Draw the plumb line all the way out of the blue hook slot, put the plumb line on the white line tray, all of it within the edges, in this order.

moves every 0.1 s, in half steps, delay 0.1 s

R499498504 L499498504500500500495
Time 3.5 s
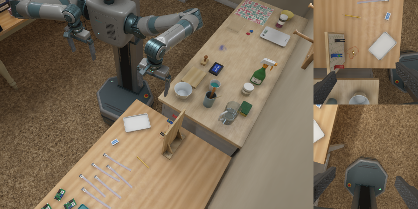C556 R410745493500600500410500544128e333694527 L509734426500600500410500544128e554681497

L504502501500496500500
L509508499500488500484
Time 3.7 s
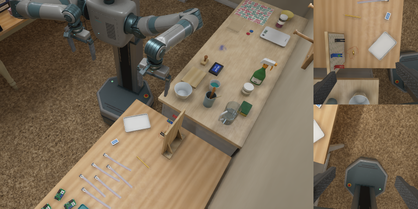C556 R410745493500600500410500544128e333694527 L509734426500600500410500543123e554682497

L520520492500476500500
L530530487500464500486
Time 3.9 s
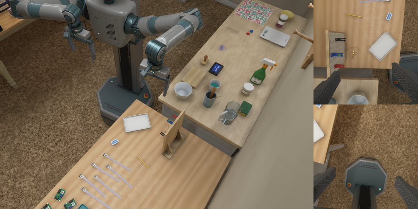C556 R410745493500600500410500544128e333694527 L511737425500600500406500535100e555682497

L539542484500452500500
L544552481498446499486
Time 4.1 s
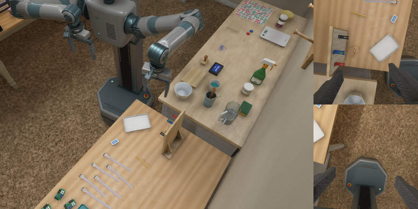C556 R410745493500600500410500544128e333694527 L514740423500600501403500525098e556684497

L547558480498440499500
L545560479500440500486
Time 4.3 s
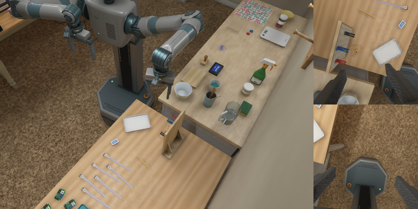C556 R410745493500600500410500544128e333694527 L519746421500600500400500502072e558686497

L543560479500438500500
L541564480498438499486
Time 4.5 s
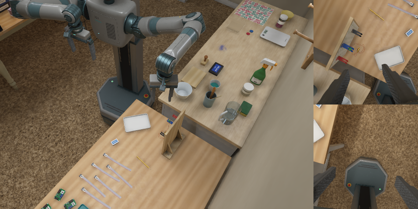C556 R410745493500600500410500544128e333694527 L522751419500600500401500487070e559688496

L540566482498438499500
L537566485498438499489
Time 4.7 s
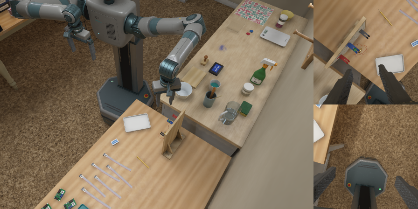C556 R410745493500600500410500544128e333694527 L526757417500600500405500468056e560690496

L532564486500442500500
L527560488500446500495
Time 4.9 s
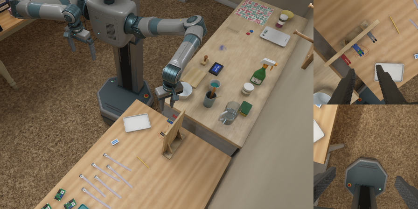C556 R410745493500600500410500544128e333694527 L529763415500600500413500451045e561692495

L522550491500456500500
L516538495499466497500
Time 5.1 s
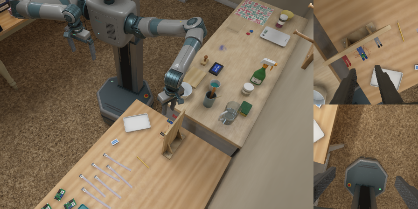C556 R410745493500600500410500544128e333694527 L532768414500600501421500438040e561694494

L509520499498480499500
hold
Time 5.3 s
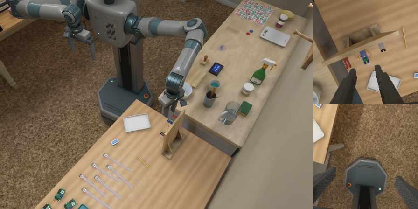C556 R410745493500600500410500544128e333694527 L533771414500600500427500432040e561694494

L499500504
hold
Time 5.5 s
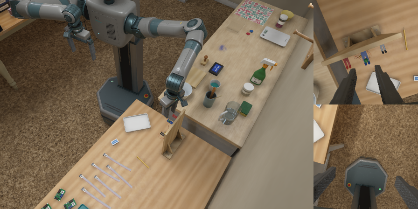C556 R410745494500600500410500544128e333694527 L533771414500600500427500432040e562694494

hold
hold
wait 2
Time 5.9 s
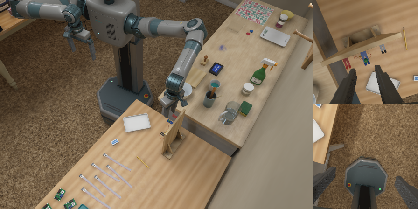C556 R410745493500600500410500544128e333694527 L533771414500600500427500432040e562694494

L498494506
hold
L498494506
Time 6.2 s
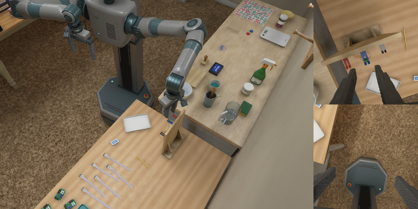C556 R410745493500600500410500544128e333694527 L533771414500600500427500432040e562694494

hold
hold
hold
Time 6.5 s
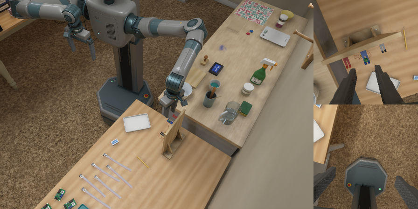C556 R410745493500600500410500544128e333694527 L533771414500600500427500432040e562694494

L502506501
L504516495500500500495
L508534490
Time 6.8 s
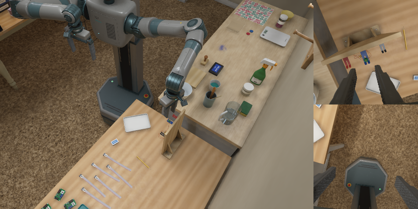C556 R410745494500600500410500544128e333694527 L533772414500600500427500432039e562695494

L511546487500498500493
L510556489
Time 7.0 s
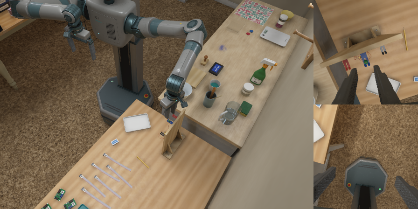C556 R410745494500600500410500544128e333694527 L533775412500600500427500432032e561697492

L510556491
L506546496
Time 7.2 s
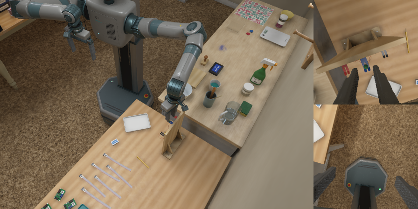C556 R410745493500600500410500544128e333694527 L534780411500600500427500431032e561699491

L503532499
L499516502
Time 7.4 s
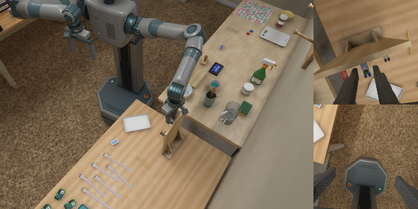C556 R410745493500600500410500544128e333694527 L535785410500600500427500431032e562700490

L499506504498502499497
L499500504498500499497
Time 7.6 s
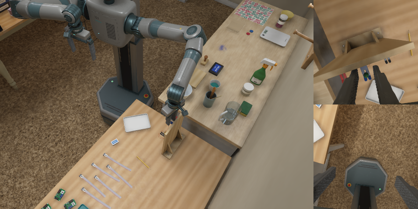C556 R410745493500600500410500544128e333694527 L535786410500600500427500431031e562701490

hold
L499496504500500500500
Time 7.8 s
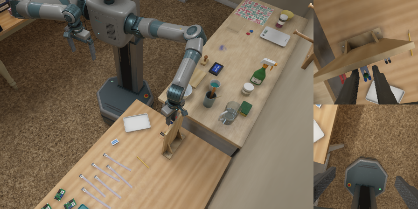C556 R410745493500600500410500544128e333694527 L535787410500600500427500431029e562701490

L499496504500500500471
hold
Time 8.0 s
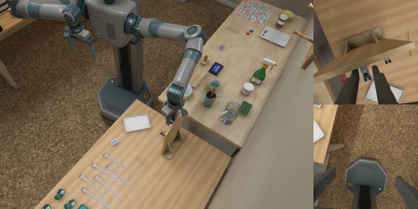C556 R410745493500600500410500544128e333694527 L535786410500600500427500431015e562701490

hold
hold
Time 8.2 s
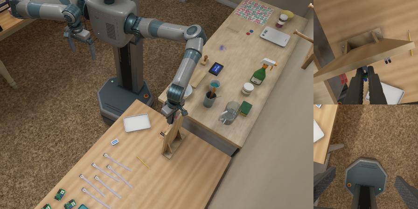C556 R410745493500600500410500544128e333694527 L535786410500600500427500431010e562701490

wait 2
L499494504
L496492505
L490486509
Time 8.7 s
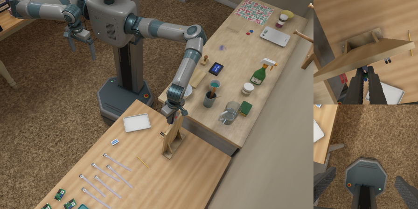C556 R410745493500600500410500544128e333694527 L535786410500600500427500431010e562701490

L487480514
L479476518
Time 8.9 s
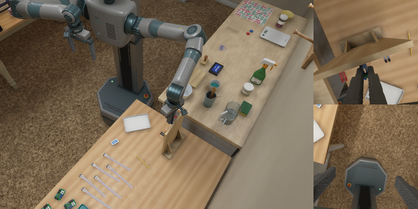C556 R410745493500600500410500544128e333694527 L534785411500600500427500431010e562700491

L476472521
L471466524
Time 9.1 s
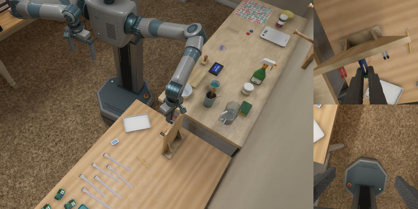C556 R410745493500600500410500544128e333694527 L532783413500600499427500431010e562699492

L470458526
L471444524500502500500
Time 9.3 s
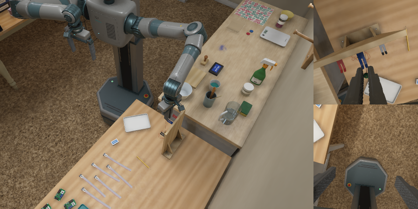C556 R410745493500600500410500544128e333694527 L529780415500600499427500431010e562697493

L476428519498506499500
L485412514490512499500
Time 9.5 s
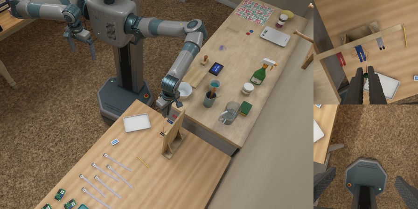C556 R410745493500600500410500544128e333694527 L527772416500600499426499433010e562694494

L492400510484520497500
L499392510477526494500
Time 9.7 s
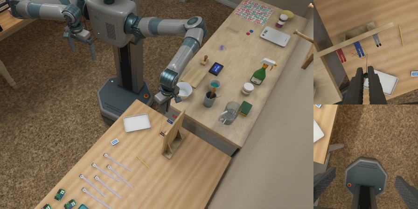C556 R410745493500600500410500544128e333694527 L526766417501600494423497436010e563692498

L501388509475532493500
L504388508472534495500e522480552
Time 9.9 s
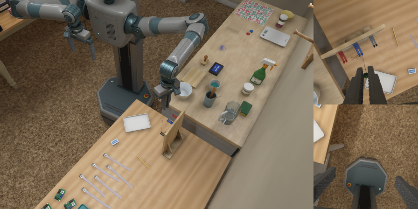C556 R410745494500600500410500544128e333694527 L526756417502599486417493444010e565689503

L506388508472534495500
L508390509470534494500
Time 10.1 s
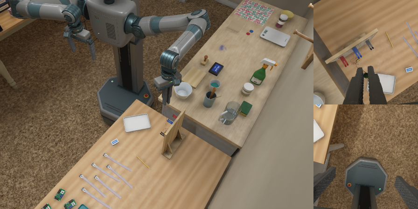C556 R410745494500600500410500544128e333694527 L527746418501597477412490454010e567688508

L508390509470534494500
L509390510470534494500
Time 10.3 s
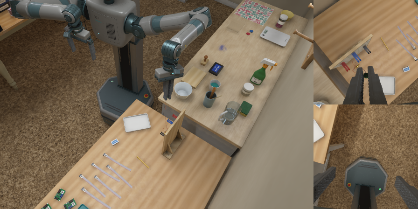C556 R410745493500600500410500544128e333694527 L528734418499594466406487468010e570688512

L509388510470534494500
L509388511470534494500
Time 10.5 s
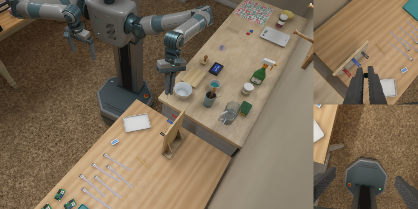C556 R410745493500600500410500544128e333694527 L529726419497592460404487476010e572689516

L509388511471534492500
L509390511471534492500
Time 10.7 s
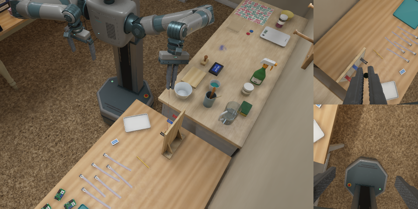C556 R410745493500600500410500544128e333694527 L530717419494588452402487488010e574689519

L508388509470534494500
L508390509470534494500
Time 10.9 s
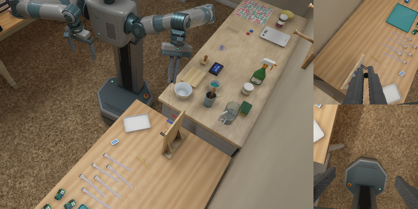C556 R410745494500600500410500544128e333694527 L531704420489582444401489503010e576690522

L506388508470534494500
L506390508470534494500
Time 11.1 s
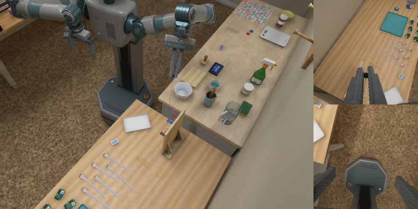C556 R410745493500600500410500544128e333694527 L531697421486578439401491512010e577691523

L503390510470534494500
L501392509470534494500
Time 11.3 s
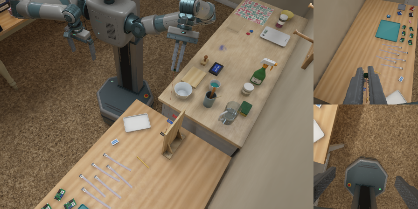C556 R410745493500600500410500544128e333694527 L532688421480573434403494523010e577690524

L502402507472530495500
L500434506480520497500
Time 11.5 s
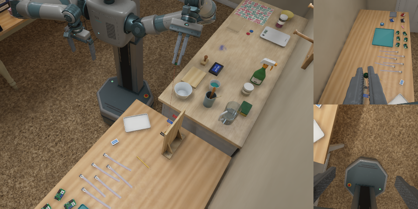C556 R410745494500600500410500544128e333694527 L532677422473566430406499535010e577690525

L499468504490510499500
hold
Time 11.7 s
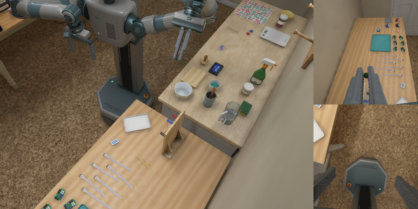C556 R410745494500600500410500544128e333694527 L532675422472565429407500537010e577690525

hold
hold
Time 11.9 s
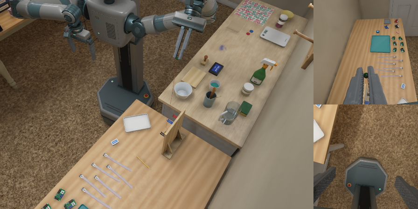C556 R410745493500600500410500544128e333694527 L532675421472564429407500537010e577690525

hold
hold
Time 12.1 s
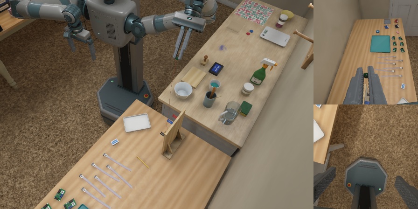C556 R410745493500600500410500544128e333694527 L532675421472564429407500537010e577690525

hold
hold
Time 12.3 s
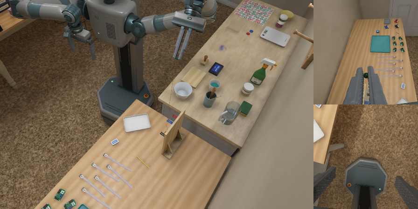C556 R410745493500600500410500544128e333694527 L532675421472564429407500537010e577690525

L499496504
hold
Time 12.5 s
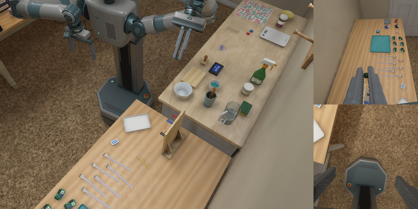C556 R410745493500600500410500544128e333694527 L532675421472564429407500537010e577690525

hold
hold
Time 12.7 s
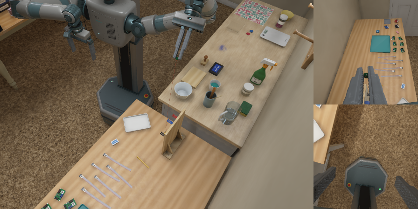C556 R410745493500600500410500544128e333694527 L532675421472565429407500537010e577690525

hold
hold
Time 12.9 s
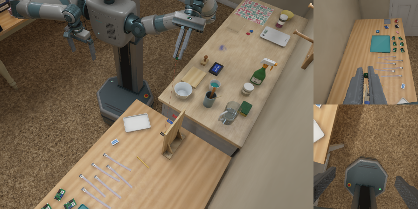C556 R410745493500600500410500544128e333694527 L532675421472565429407500537010e577690525

hold
hold
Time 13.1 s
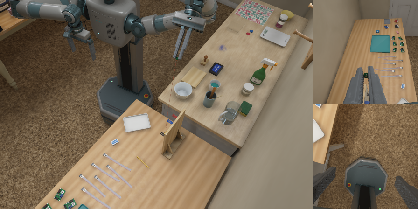C556 R410745493500600500410500544128e333694527 L532675421472565429407500537010e577690525

hold
hold
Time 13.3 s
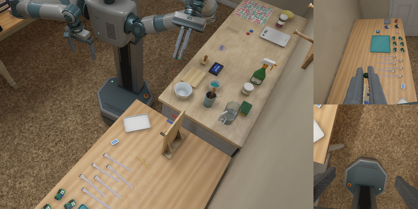C556 R410745493500600500410500544128e333694527 L532675421472565429407500537010e577690525

L499490504
L499480504
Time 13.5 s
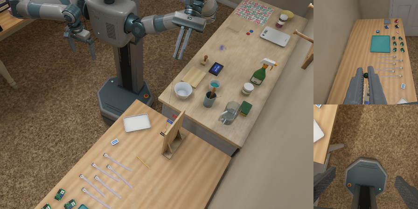C556 R410745493500600500410500544128e333694527 L532674421472564429407500537010e577690525

L499464504
L498450506
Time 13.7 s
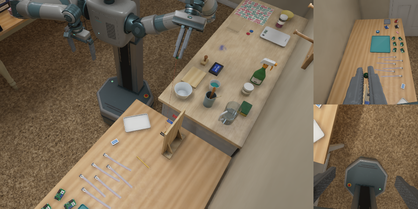C556 R410745493500600500410500544128e333694527 L532672421471565429407500537010e576688525

L496442507
L489438509
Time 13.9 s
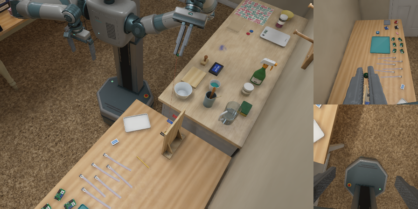C556 R410745493500600500410500544128e333694527 L532666422471565429407500537010e573684525

L479436512
L465436516
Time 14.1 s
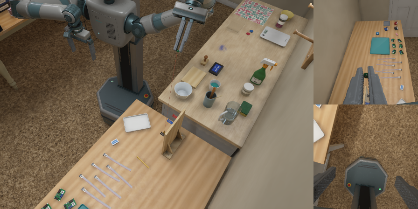C556 R410745493500600500410500544128e333694527 L531662422472565429407500537010e570679525

L454442518
L445450519
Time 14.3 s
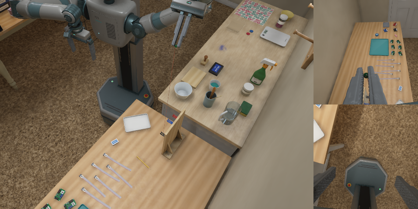C556 R410745493500600500410500544128e333694527 L527656423472565429407500537010e566675526

L443466519
L441480518497500501500
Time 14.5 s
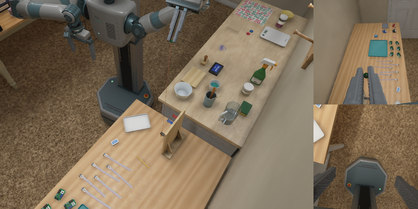C556 R410745493500600500410500544128e333694527 L522653425472565429407500537010e563671526

L442490520
L445496524
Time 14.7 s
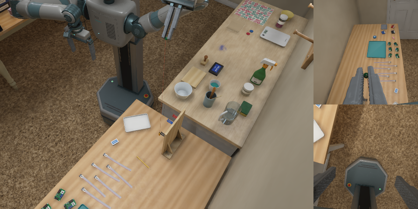C556 R410745493500600500410500544128e333694527 L517652426472564429407500537010e562670527

L448496529
L449498533
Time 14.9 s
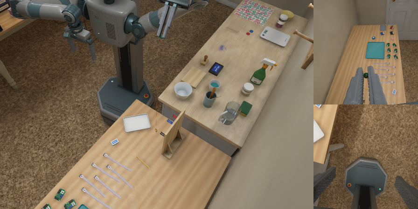C556 R410745493500600500410500544128e333694526 L511652429472564428407500537010e562669528

L451496538
L454498541
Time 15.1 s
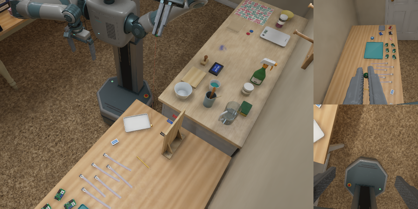C556 R410745493500600500410500544128e333694527 L507652432472564428407500537010e561668530

L457498546
L459500547
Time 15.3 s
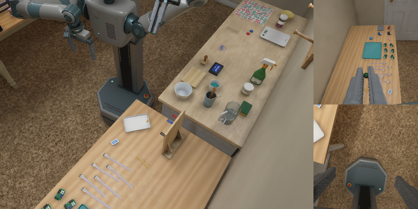C556 R410745493500600500410500544128e333694527 L504652434472564428407500537010e561667531

L459504545
L459512541
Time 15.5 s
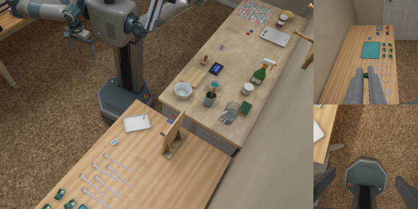C556 R410745494500600500410500544128e333694526 L499653439472564428407500537010e561667533

L463526534
L471538524
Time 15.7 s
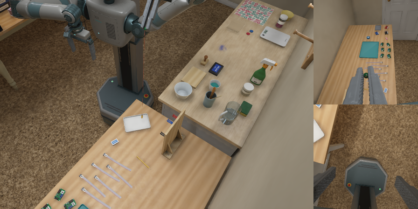C556 R410745494500600500410500544128e333694526 L496655442472564428407500537010e562667535

L475540512
L472538503
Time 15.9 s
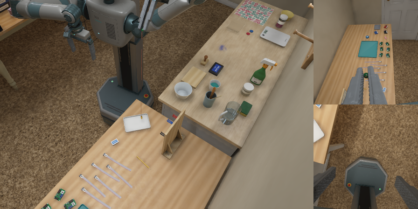C556 R410745494500600500410500544128e333694526 L495659442472564428407500537010e563668535

L457528496
L442522491
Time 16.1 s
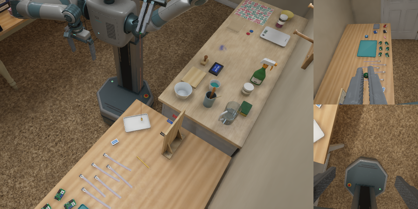C556 R410745493500600500410500544128e333694526 L491662441472564429407500537010e563668535

L432518489
L430516489
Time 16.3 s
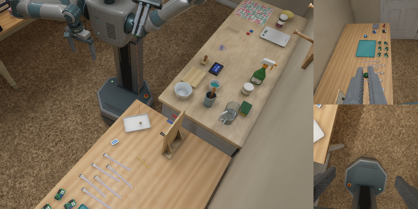C556 R410745493500600500410500544128e333694526 L484664440472564429407500537010e560666534

L442512491
L456508493
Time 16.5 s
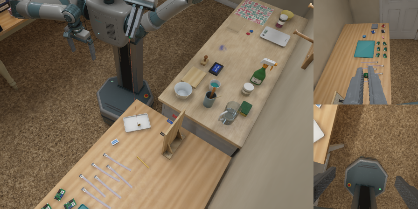C556 R409745493500600500410500544128e333694526 L479665439472564429407500537010e558664532

L475504498
hold
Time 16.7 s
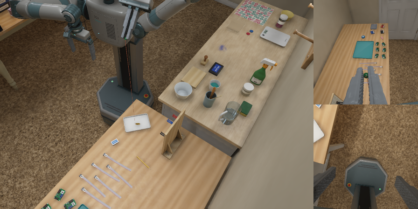C556 R410745493500600500410500544128e333694526 L477666438472564429407500537010e556663532

L497498503
hold
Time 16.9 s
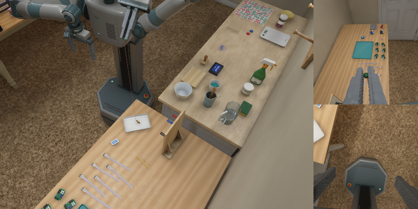C556 R410745493500600500410500544128e333694526 L477666438471564429407500537010e556663532

hold
hold
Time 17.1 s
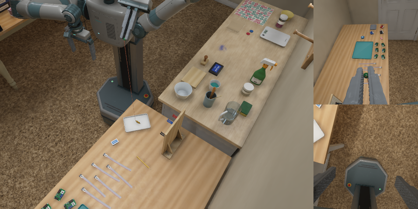C556 R410745493500600500410500544128e333694526 L477666438471564429407500537010e556663532

hold
hold
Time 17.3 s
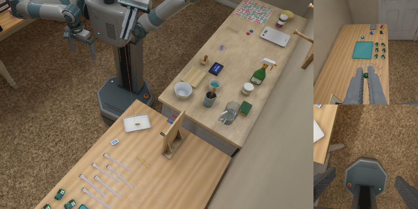C556 R410745493500600500410500544128e333694526 L477666438471564429407500537010e556663532

hold
hold
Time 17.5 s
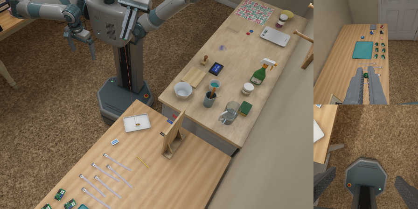C556 R410745493500600500410500544128e333694526 L477666438471564429407500537010e556663532

hold
hold
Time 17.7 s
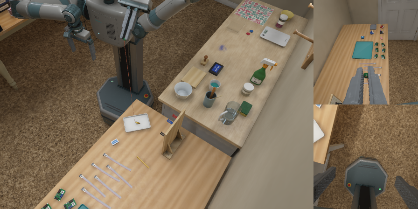C556 R410745493500600500410500544128e333694526 L477666438471564429407500537010e556663532

hold
hold
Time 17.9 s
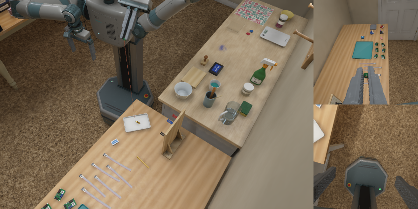C556 R410745493500600500410500544128e333694526 L477666438471564429407500537010e556663532

hold
hold
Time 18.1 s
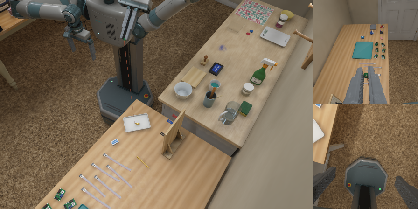C556 R410745493500600500410500544128e333694526 L477666438471564429407500537010e556663532

hold
hold
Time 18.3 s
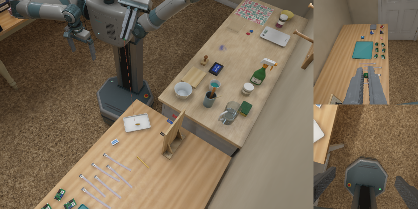C556 R410745493500600500410500544128e333694526 L477666438471564429407500537010e556663532

hold
hold
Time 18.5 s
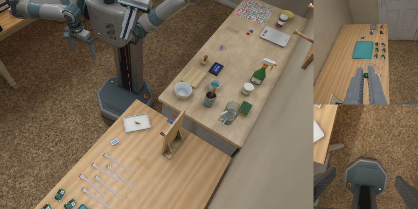C556 R410745493500600500410500544128e333694526 L477666438471564429407500537010e556663532

hold
hold
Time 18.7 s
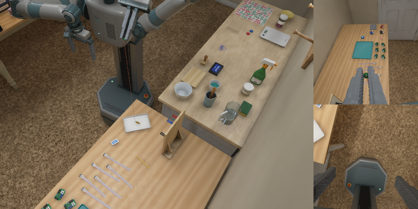C556 R410745493500600500410500544128e333694526 L477666438471564429407500537010e556663532

hold
hold
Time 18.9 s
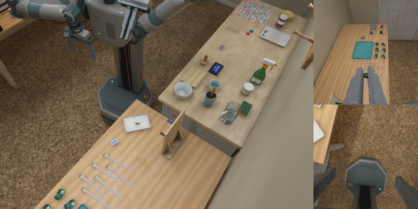C556 R410745493500600500410500544128e333694526 L477666438471564429407500537010e556663532

hold
hold
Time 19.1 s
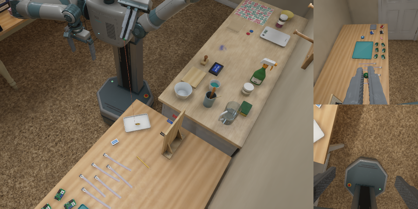C556 R410745493500600500410500544128e333694526 L477666438471564429407500537010e556663532

hold
hold
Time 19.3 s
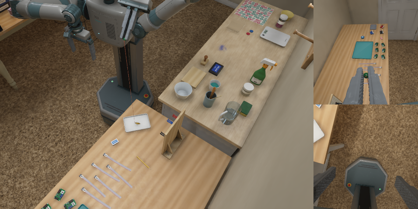C556 R410745493500600500410500544128e333694526 L477666438471564429407500537010e556663532

hold
hold
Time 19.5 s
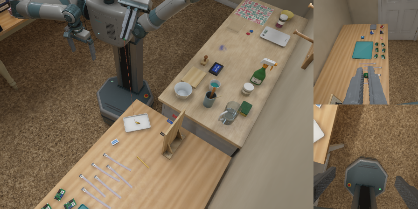C556 R410745493500600500410500544128e333694526 L477666438471564429407500537010e556663532

hold
hold
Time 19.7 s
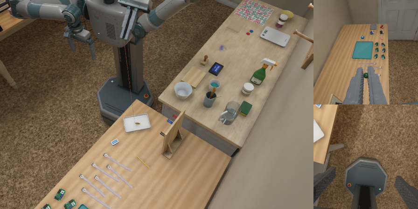C556 R410745493500600500410500544128e333694526 L477666438471564429407500537010e556663532

hold
hold
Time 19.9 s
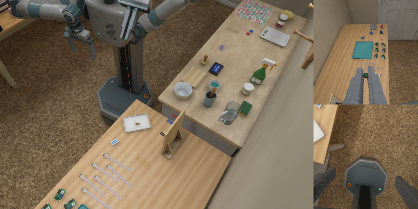C556 R410745493500600500410500544128e333694526 L477666438471564429407500537010e556663532

hold
hold
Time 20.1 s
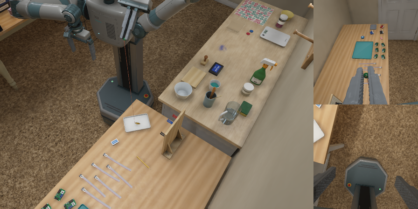C556 R410745493500600500410500544128e333694526 L477666438471564429407500537010e556663532

hold
L499504504503500499500
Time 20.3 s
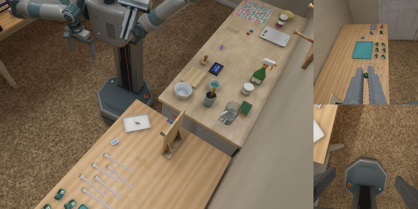C556 R410745493500600500410500544128e333694526 L477666438471564429407500537010e556663532

L499514504
L499528504503500499500
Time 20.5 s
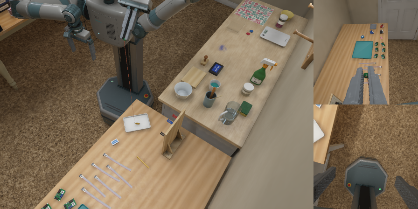C556 R410745493500600500410500544128e333694526 L477667438472565429407500537010e556663531

L501540504503500499500
L504548506505500498500e513512498
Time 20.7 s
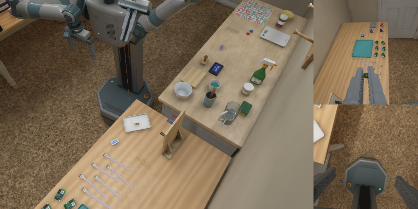C556 R410745493500600500410500544128e333694526 L477670438472565430407500537010e557664531

L508552507505500498500
L510552508505500498500
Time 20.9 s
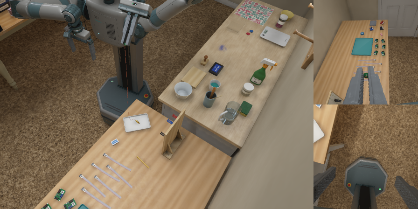C556 R410745493500600500410500544128e333694526 L478675438473567431407500537010e559665531

L514552509505500498500
L516554508507500498500
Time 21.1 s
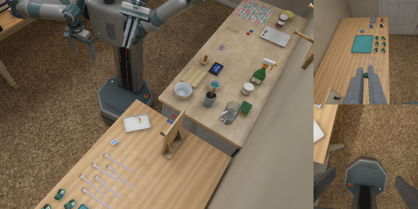C556 R410745494500600500410500544128e333694526 L479681439473568432407500537010e561667531

L518556508507500498500
L518556508507500498500
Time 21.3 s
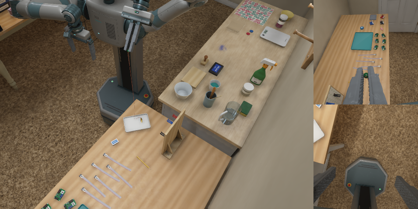C556 R410745493500600500410500544128e333694526 L481685439473569433407500537010e563669530

L518556508505500498500
L516558508505500498500
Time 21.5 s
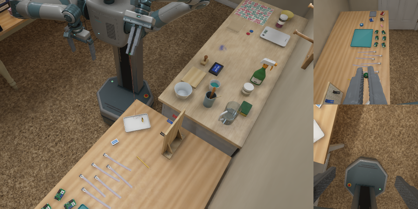C556 R410745493500600500410500544128e333694526 L483691439474571434407500537010e565672530

L513558506505500498500
L509558505506500496500
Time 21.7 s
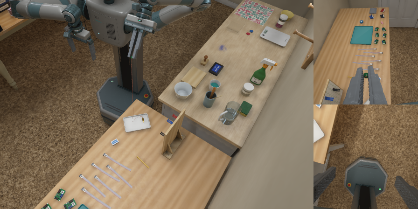C556 R410745493500600500410500544128e333694526 L484696440474572435407500537010e568675529

L504558506506500496500
L502560505508500496500
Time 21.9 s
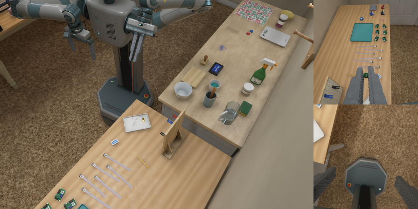C556 R410745493500600500410500544128e333694526 L485703440475574437407501537010e569676528

L501558504
L499560504507500498500
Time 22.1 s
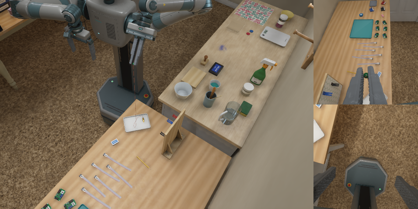C556 R410745493500600500410500544128e333694526 L485709440476575438407500537010e570678527

L499560504
L499560504505500498500
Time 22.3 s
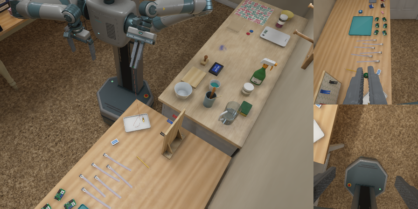C556 R410745493500600500410500544128e333694526 L485713440476576439407500537010e570680526

L499562504507500498500
L499562504507500498500
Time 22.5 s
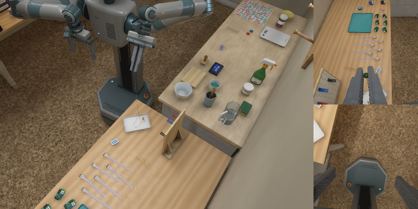C556 R410745493500600500410500544128e333694526 L485720440477577441407500537010e571681525

L499564504507500498500
L499566504505500498500
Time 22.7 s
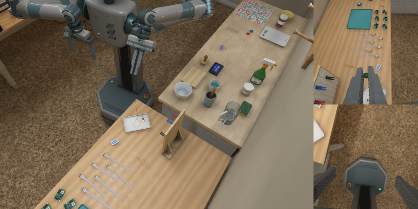C556 R410745493500600500410500544128e333694526 L485726440477579443407500537010e572683523

L499566504506500496500
L499566504508500496500
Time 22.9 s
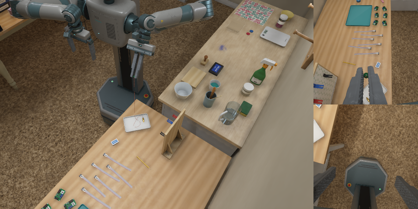C556 R410745493500600500410500544128e333694526 L485731440478580444407500537010e572684522

L499566504
L499568504507500498500
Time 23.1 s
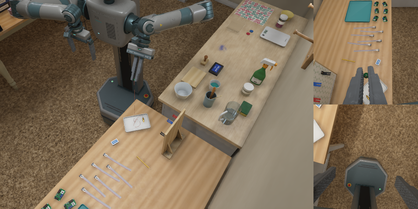C556 R410745493500600500410500544128e333694526 L485738440478581446407500537010e572686520

L499570504507500498500
L499570502508500496500
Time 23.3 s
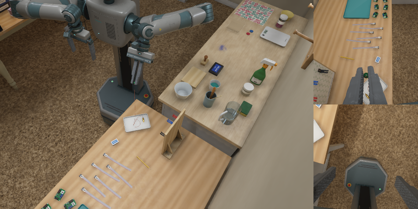C556 R410745493500600500410500544128e333694527 L485745440479583448407500537010e572687518

L499572502
L499572504505500498500
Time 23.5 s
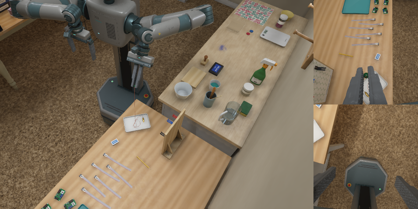C556 R410745493500600500410500544128e333694526 L485752439480584449407500537010e572689516

L499574504507500498500
L499574504508500496500
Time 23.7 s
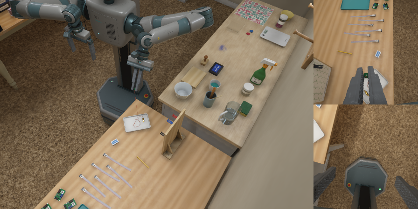C556 R410745493500600500410500544128e333694527 L485757439480585451407500537010e572691513

L499578504508500496500
L499580504508500496500
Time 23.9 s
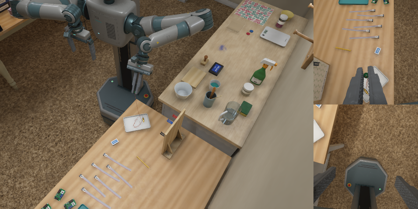C556 R410745493500600500410500544128e333694527 L485766439482586453407500537010e571692510

L499580504507500498500
L501582503507500498500
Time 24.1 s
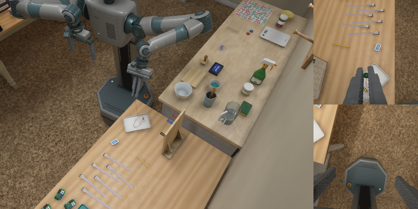C556 R410745493500600500410500544128e333694527 L485771439482587455407500537010e571693507

L499584502508500496500
L499588504508500496500
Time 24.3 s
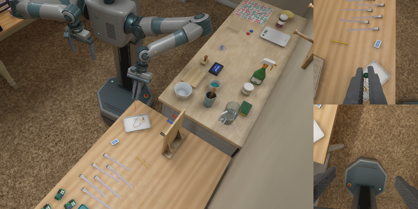C556 R410745493500600500410500544128e333694527 L485781439483589458407500537010e570696504

L499590504510500497500
L499594504510500497500
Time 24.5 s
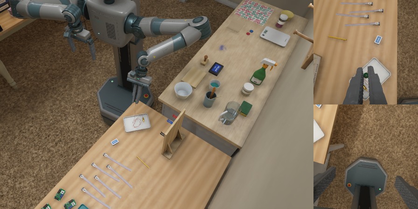C556 R410745493500600500410500544128e333694527 L485787439484590459407500537010e568697500

L499598502510500497500
L499602502510500497500
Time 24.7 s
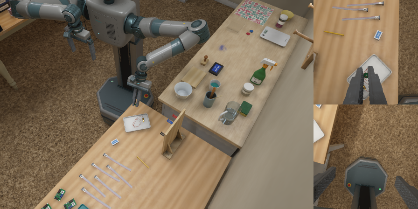C556 R410745493500600500410500544128e333694527 L485796439485591462407500537010e566700495

L499606502510500497500
L499610504508500496500
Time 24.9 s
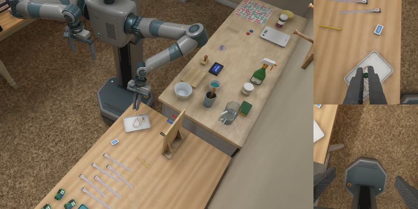C556 R410745493500600500410500544128e333694527 L484809439487593466407500537010e563703490

L499612504505500498500
L499610504
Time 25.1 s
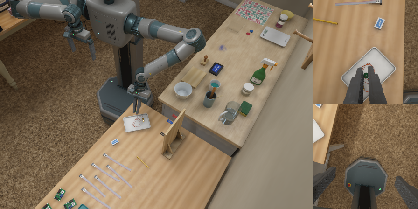C556 R410745493500600500410500544128e333694527 L484816439488594467407500537010e560706485

L501606504502502501500
L501594504
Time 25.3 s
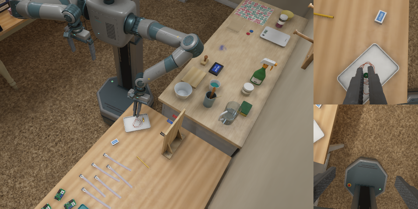C556 R410745493500600500410500544128e333694527 L484826439488594468407500537010e558712480

L501580503
L499556504
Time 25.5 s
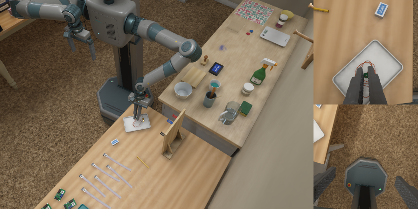C556 R410745493500600500410500544128e333694527 L485834439487594469407500537010e556716477

L499536502
L499516504
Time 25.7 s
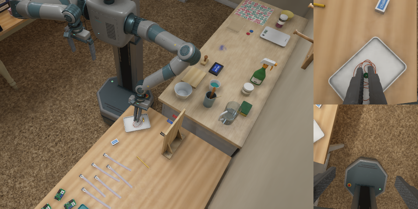C556 R410745493500600500410500544128e333694527 L485839439487594469407500537010e556719476

hold
hold
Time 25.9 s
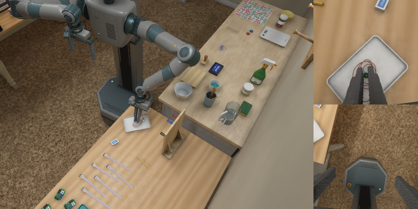C556 R410745494500600500410500544128e333694527 L485839439487594468407500537010e556720476

hold
L490498499
L478498497
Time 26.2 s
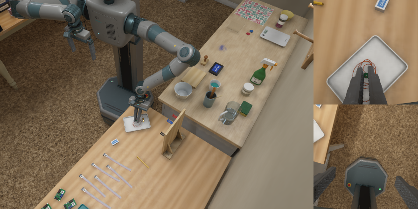C556 R410745494500600500410500544128e333694527 L484839439487594468407500537010e555720475

L464500494
L458504492
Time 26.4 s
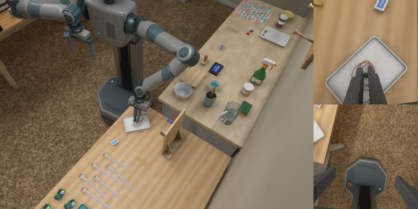C556 R410745494500600500410500544128e333694527 L482840439487594468407500537010e552719473

L460512493
L467522493e450506466
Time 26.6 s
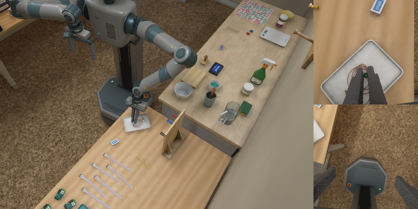C556 R410745493500600500410500544128e333694527 L479840438487594468407500537010e548719470

L478526497e457506471
L489526501e463504477
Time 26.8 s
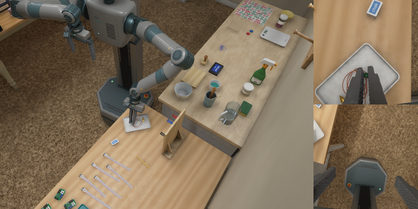C556 R410745493500600500410500544128e333694527 L476843437487594469407500537010e544720467

L497516503
hold
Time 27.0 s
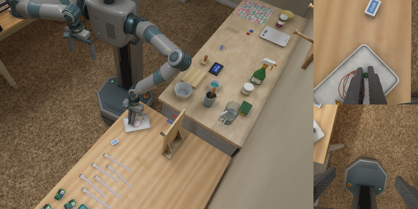C556 R410745493500600500410500544128e333694526 L475845437487594468407500537010e542720466

hold
hold
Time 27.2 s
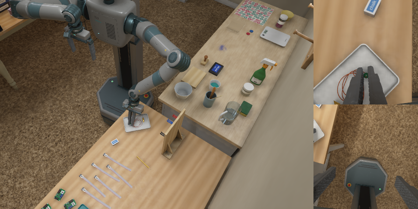C556 R410745493500600500410500544128e333694526 L475846437487594468407500537010e542720466

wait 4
L500500500
hold
hold
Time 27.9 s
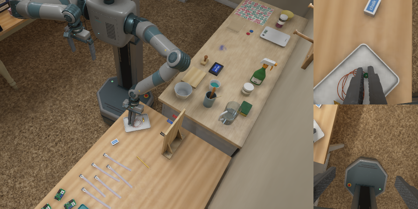C556 R410745493500600500410500544128e333694527 L475846437487594468407500537010e541720466

hold
hold
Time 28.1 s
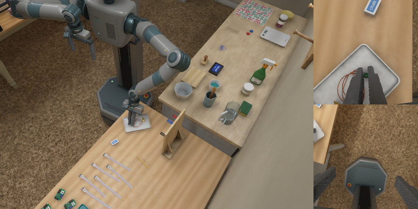C556 R410745493500600500410500544128e333694527 L475846437487594468407500537010e541720466

hold
hold
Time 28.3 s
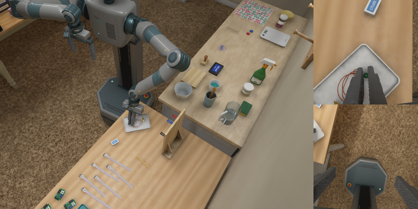C556 R410745493500600500410500544128e333694527 L475846437487594468407500537010e541720466

hold
hold
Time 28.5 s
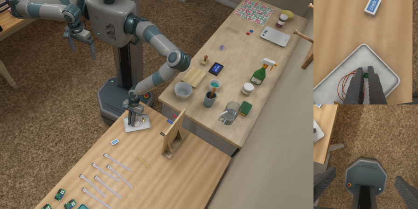C556 R410745493500600500410500544128e333694527 L475846437487594468407500537010e541720466

L499498502500500500518
hold
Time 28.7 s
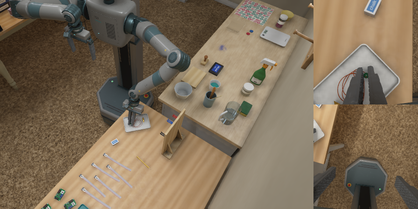C556 R410745493500600500410500544128e333694527 L475846437487594468407500537024e541720466

hold
hold
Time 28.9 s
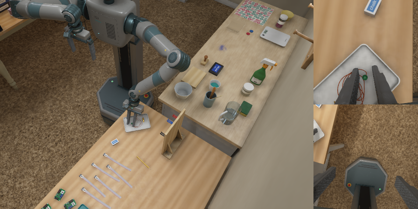C556 R410745493500600500410500544128e333694527 L475846437487594469407500537028e541720466

L499494504498500499507
L501480504
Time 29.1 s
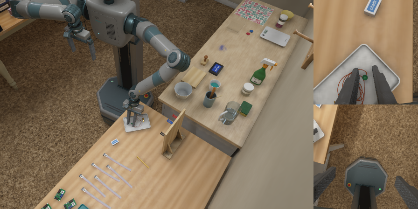C556 R410745493500600500410500544128e333694527 L475846437487594468407500537035e541720466

L500460506500500500516
L500428506
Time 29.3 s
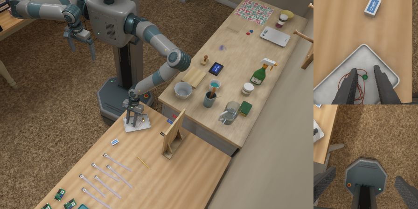C556 R410745493500600500410500544128e333694527 L475843437487594468407500537051e542718467

L499402508500500500516
L501388509
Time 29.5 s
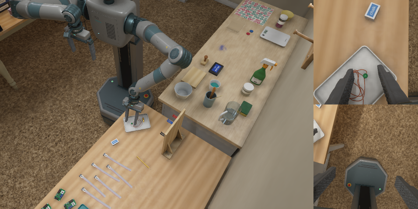C556 R410745493500600500410500544128e333694527 L475833437487594468407500538067e544712470

L501388509501500498508
L502406507
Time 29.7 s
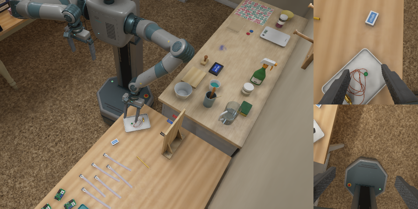C556 R410745494500600500410500544128e333694527 L475825438487594468407500538075e546705474

L501428504
L501460504
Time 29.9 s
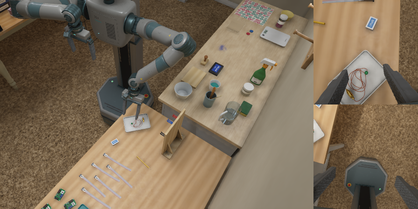C556 R410745494500600500410500544128e333694527 L476817438487594468407500538075e547699477

hold
hold
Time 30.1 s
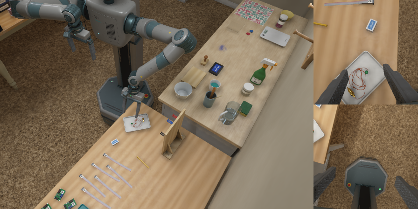C556 R410745493500600500410500544128e333694526 L476816438487594469407500538075e547698478

hold
hold
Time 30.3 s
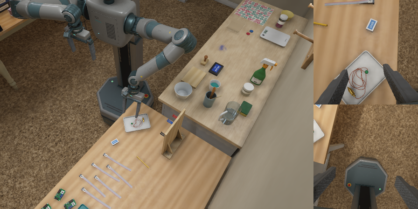C556 R410745493500600500410500544128e333694526 L476816438487594469407500537075e547698478

hold
hold
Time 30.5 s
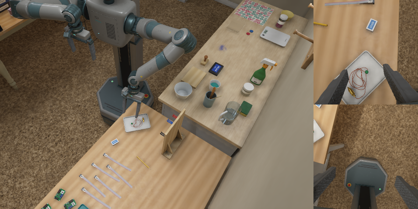C556 R410745493500600500410500544128e333694526 L476816438487594469407500537075e547698478

hold
hold
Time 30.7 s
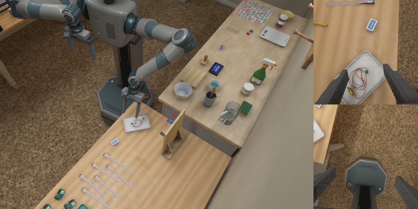C556 R410745493500600500410500544128e333694527 L476816438487594469407500537075e546698478

hold
hold
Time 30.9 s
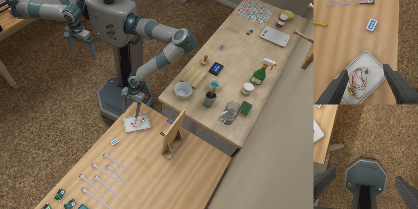C556 R410745493500600500410500544128e333694527 L476816438487594469407500537075e546698478

hold
hold
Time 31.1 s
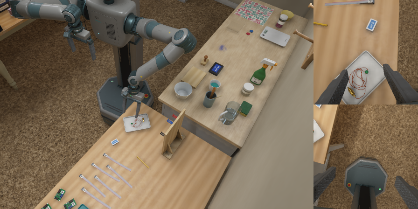C556 R410745493500600500410500544128e333694527 L476816438488594469407500537075e546698478

hold
hold
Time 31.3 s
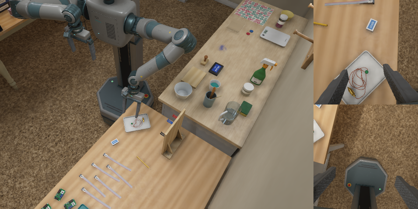C556 R410745493500600500410500544128e333694527 L476816438488594469407500537075e546698478

hold
hold
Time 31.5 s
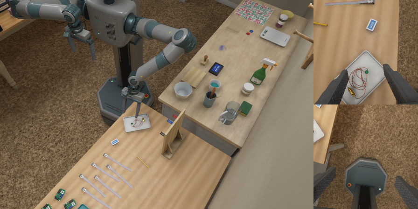C556 R410745493500600500410500544128e333694527 L476816438488594469407500537075e546698478

done
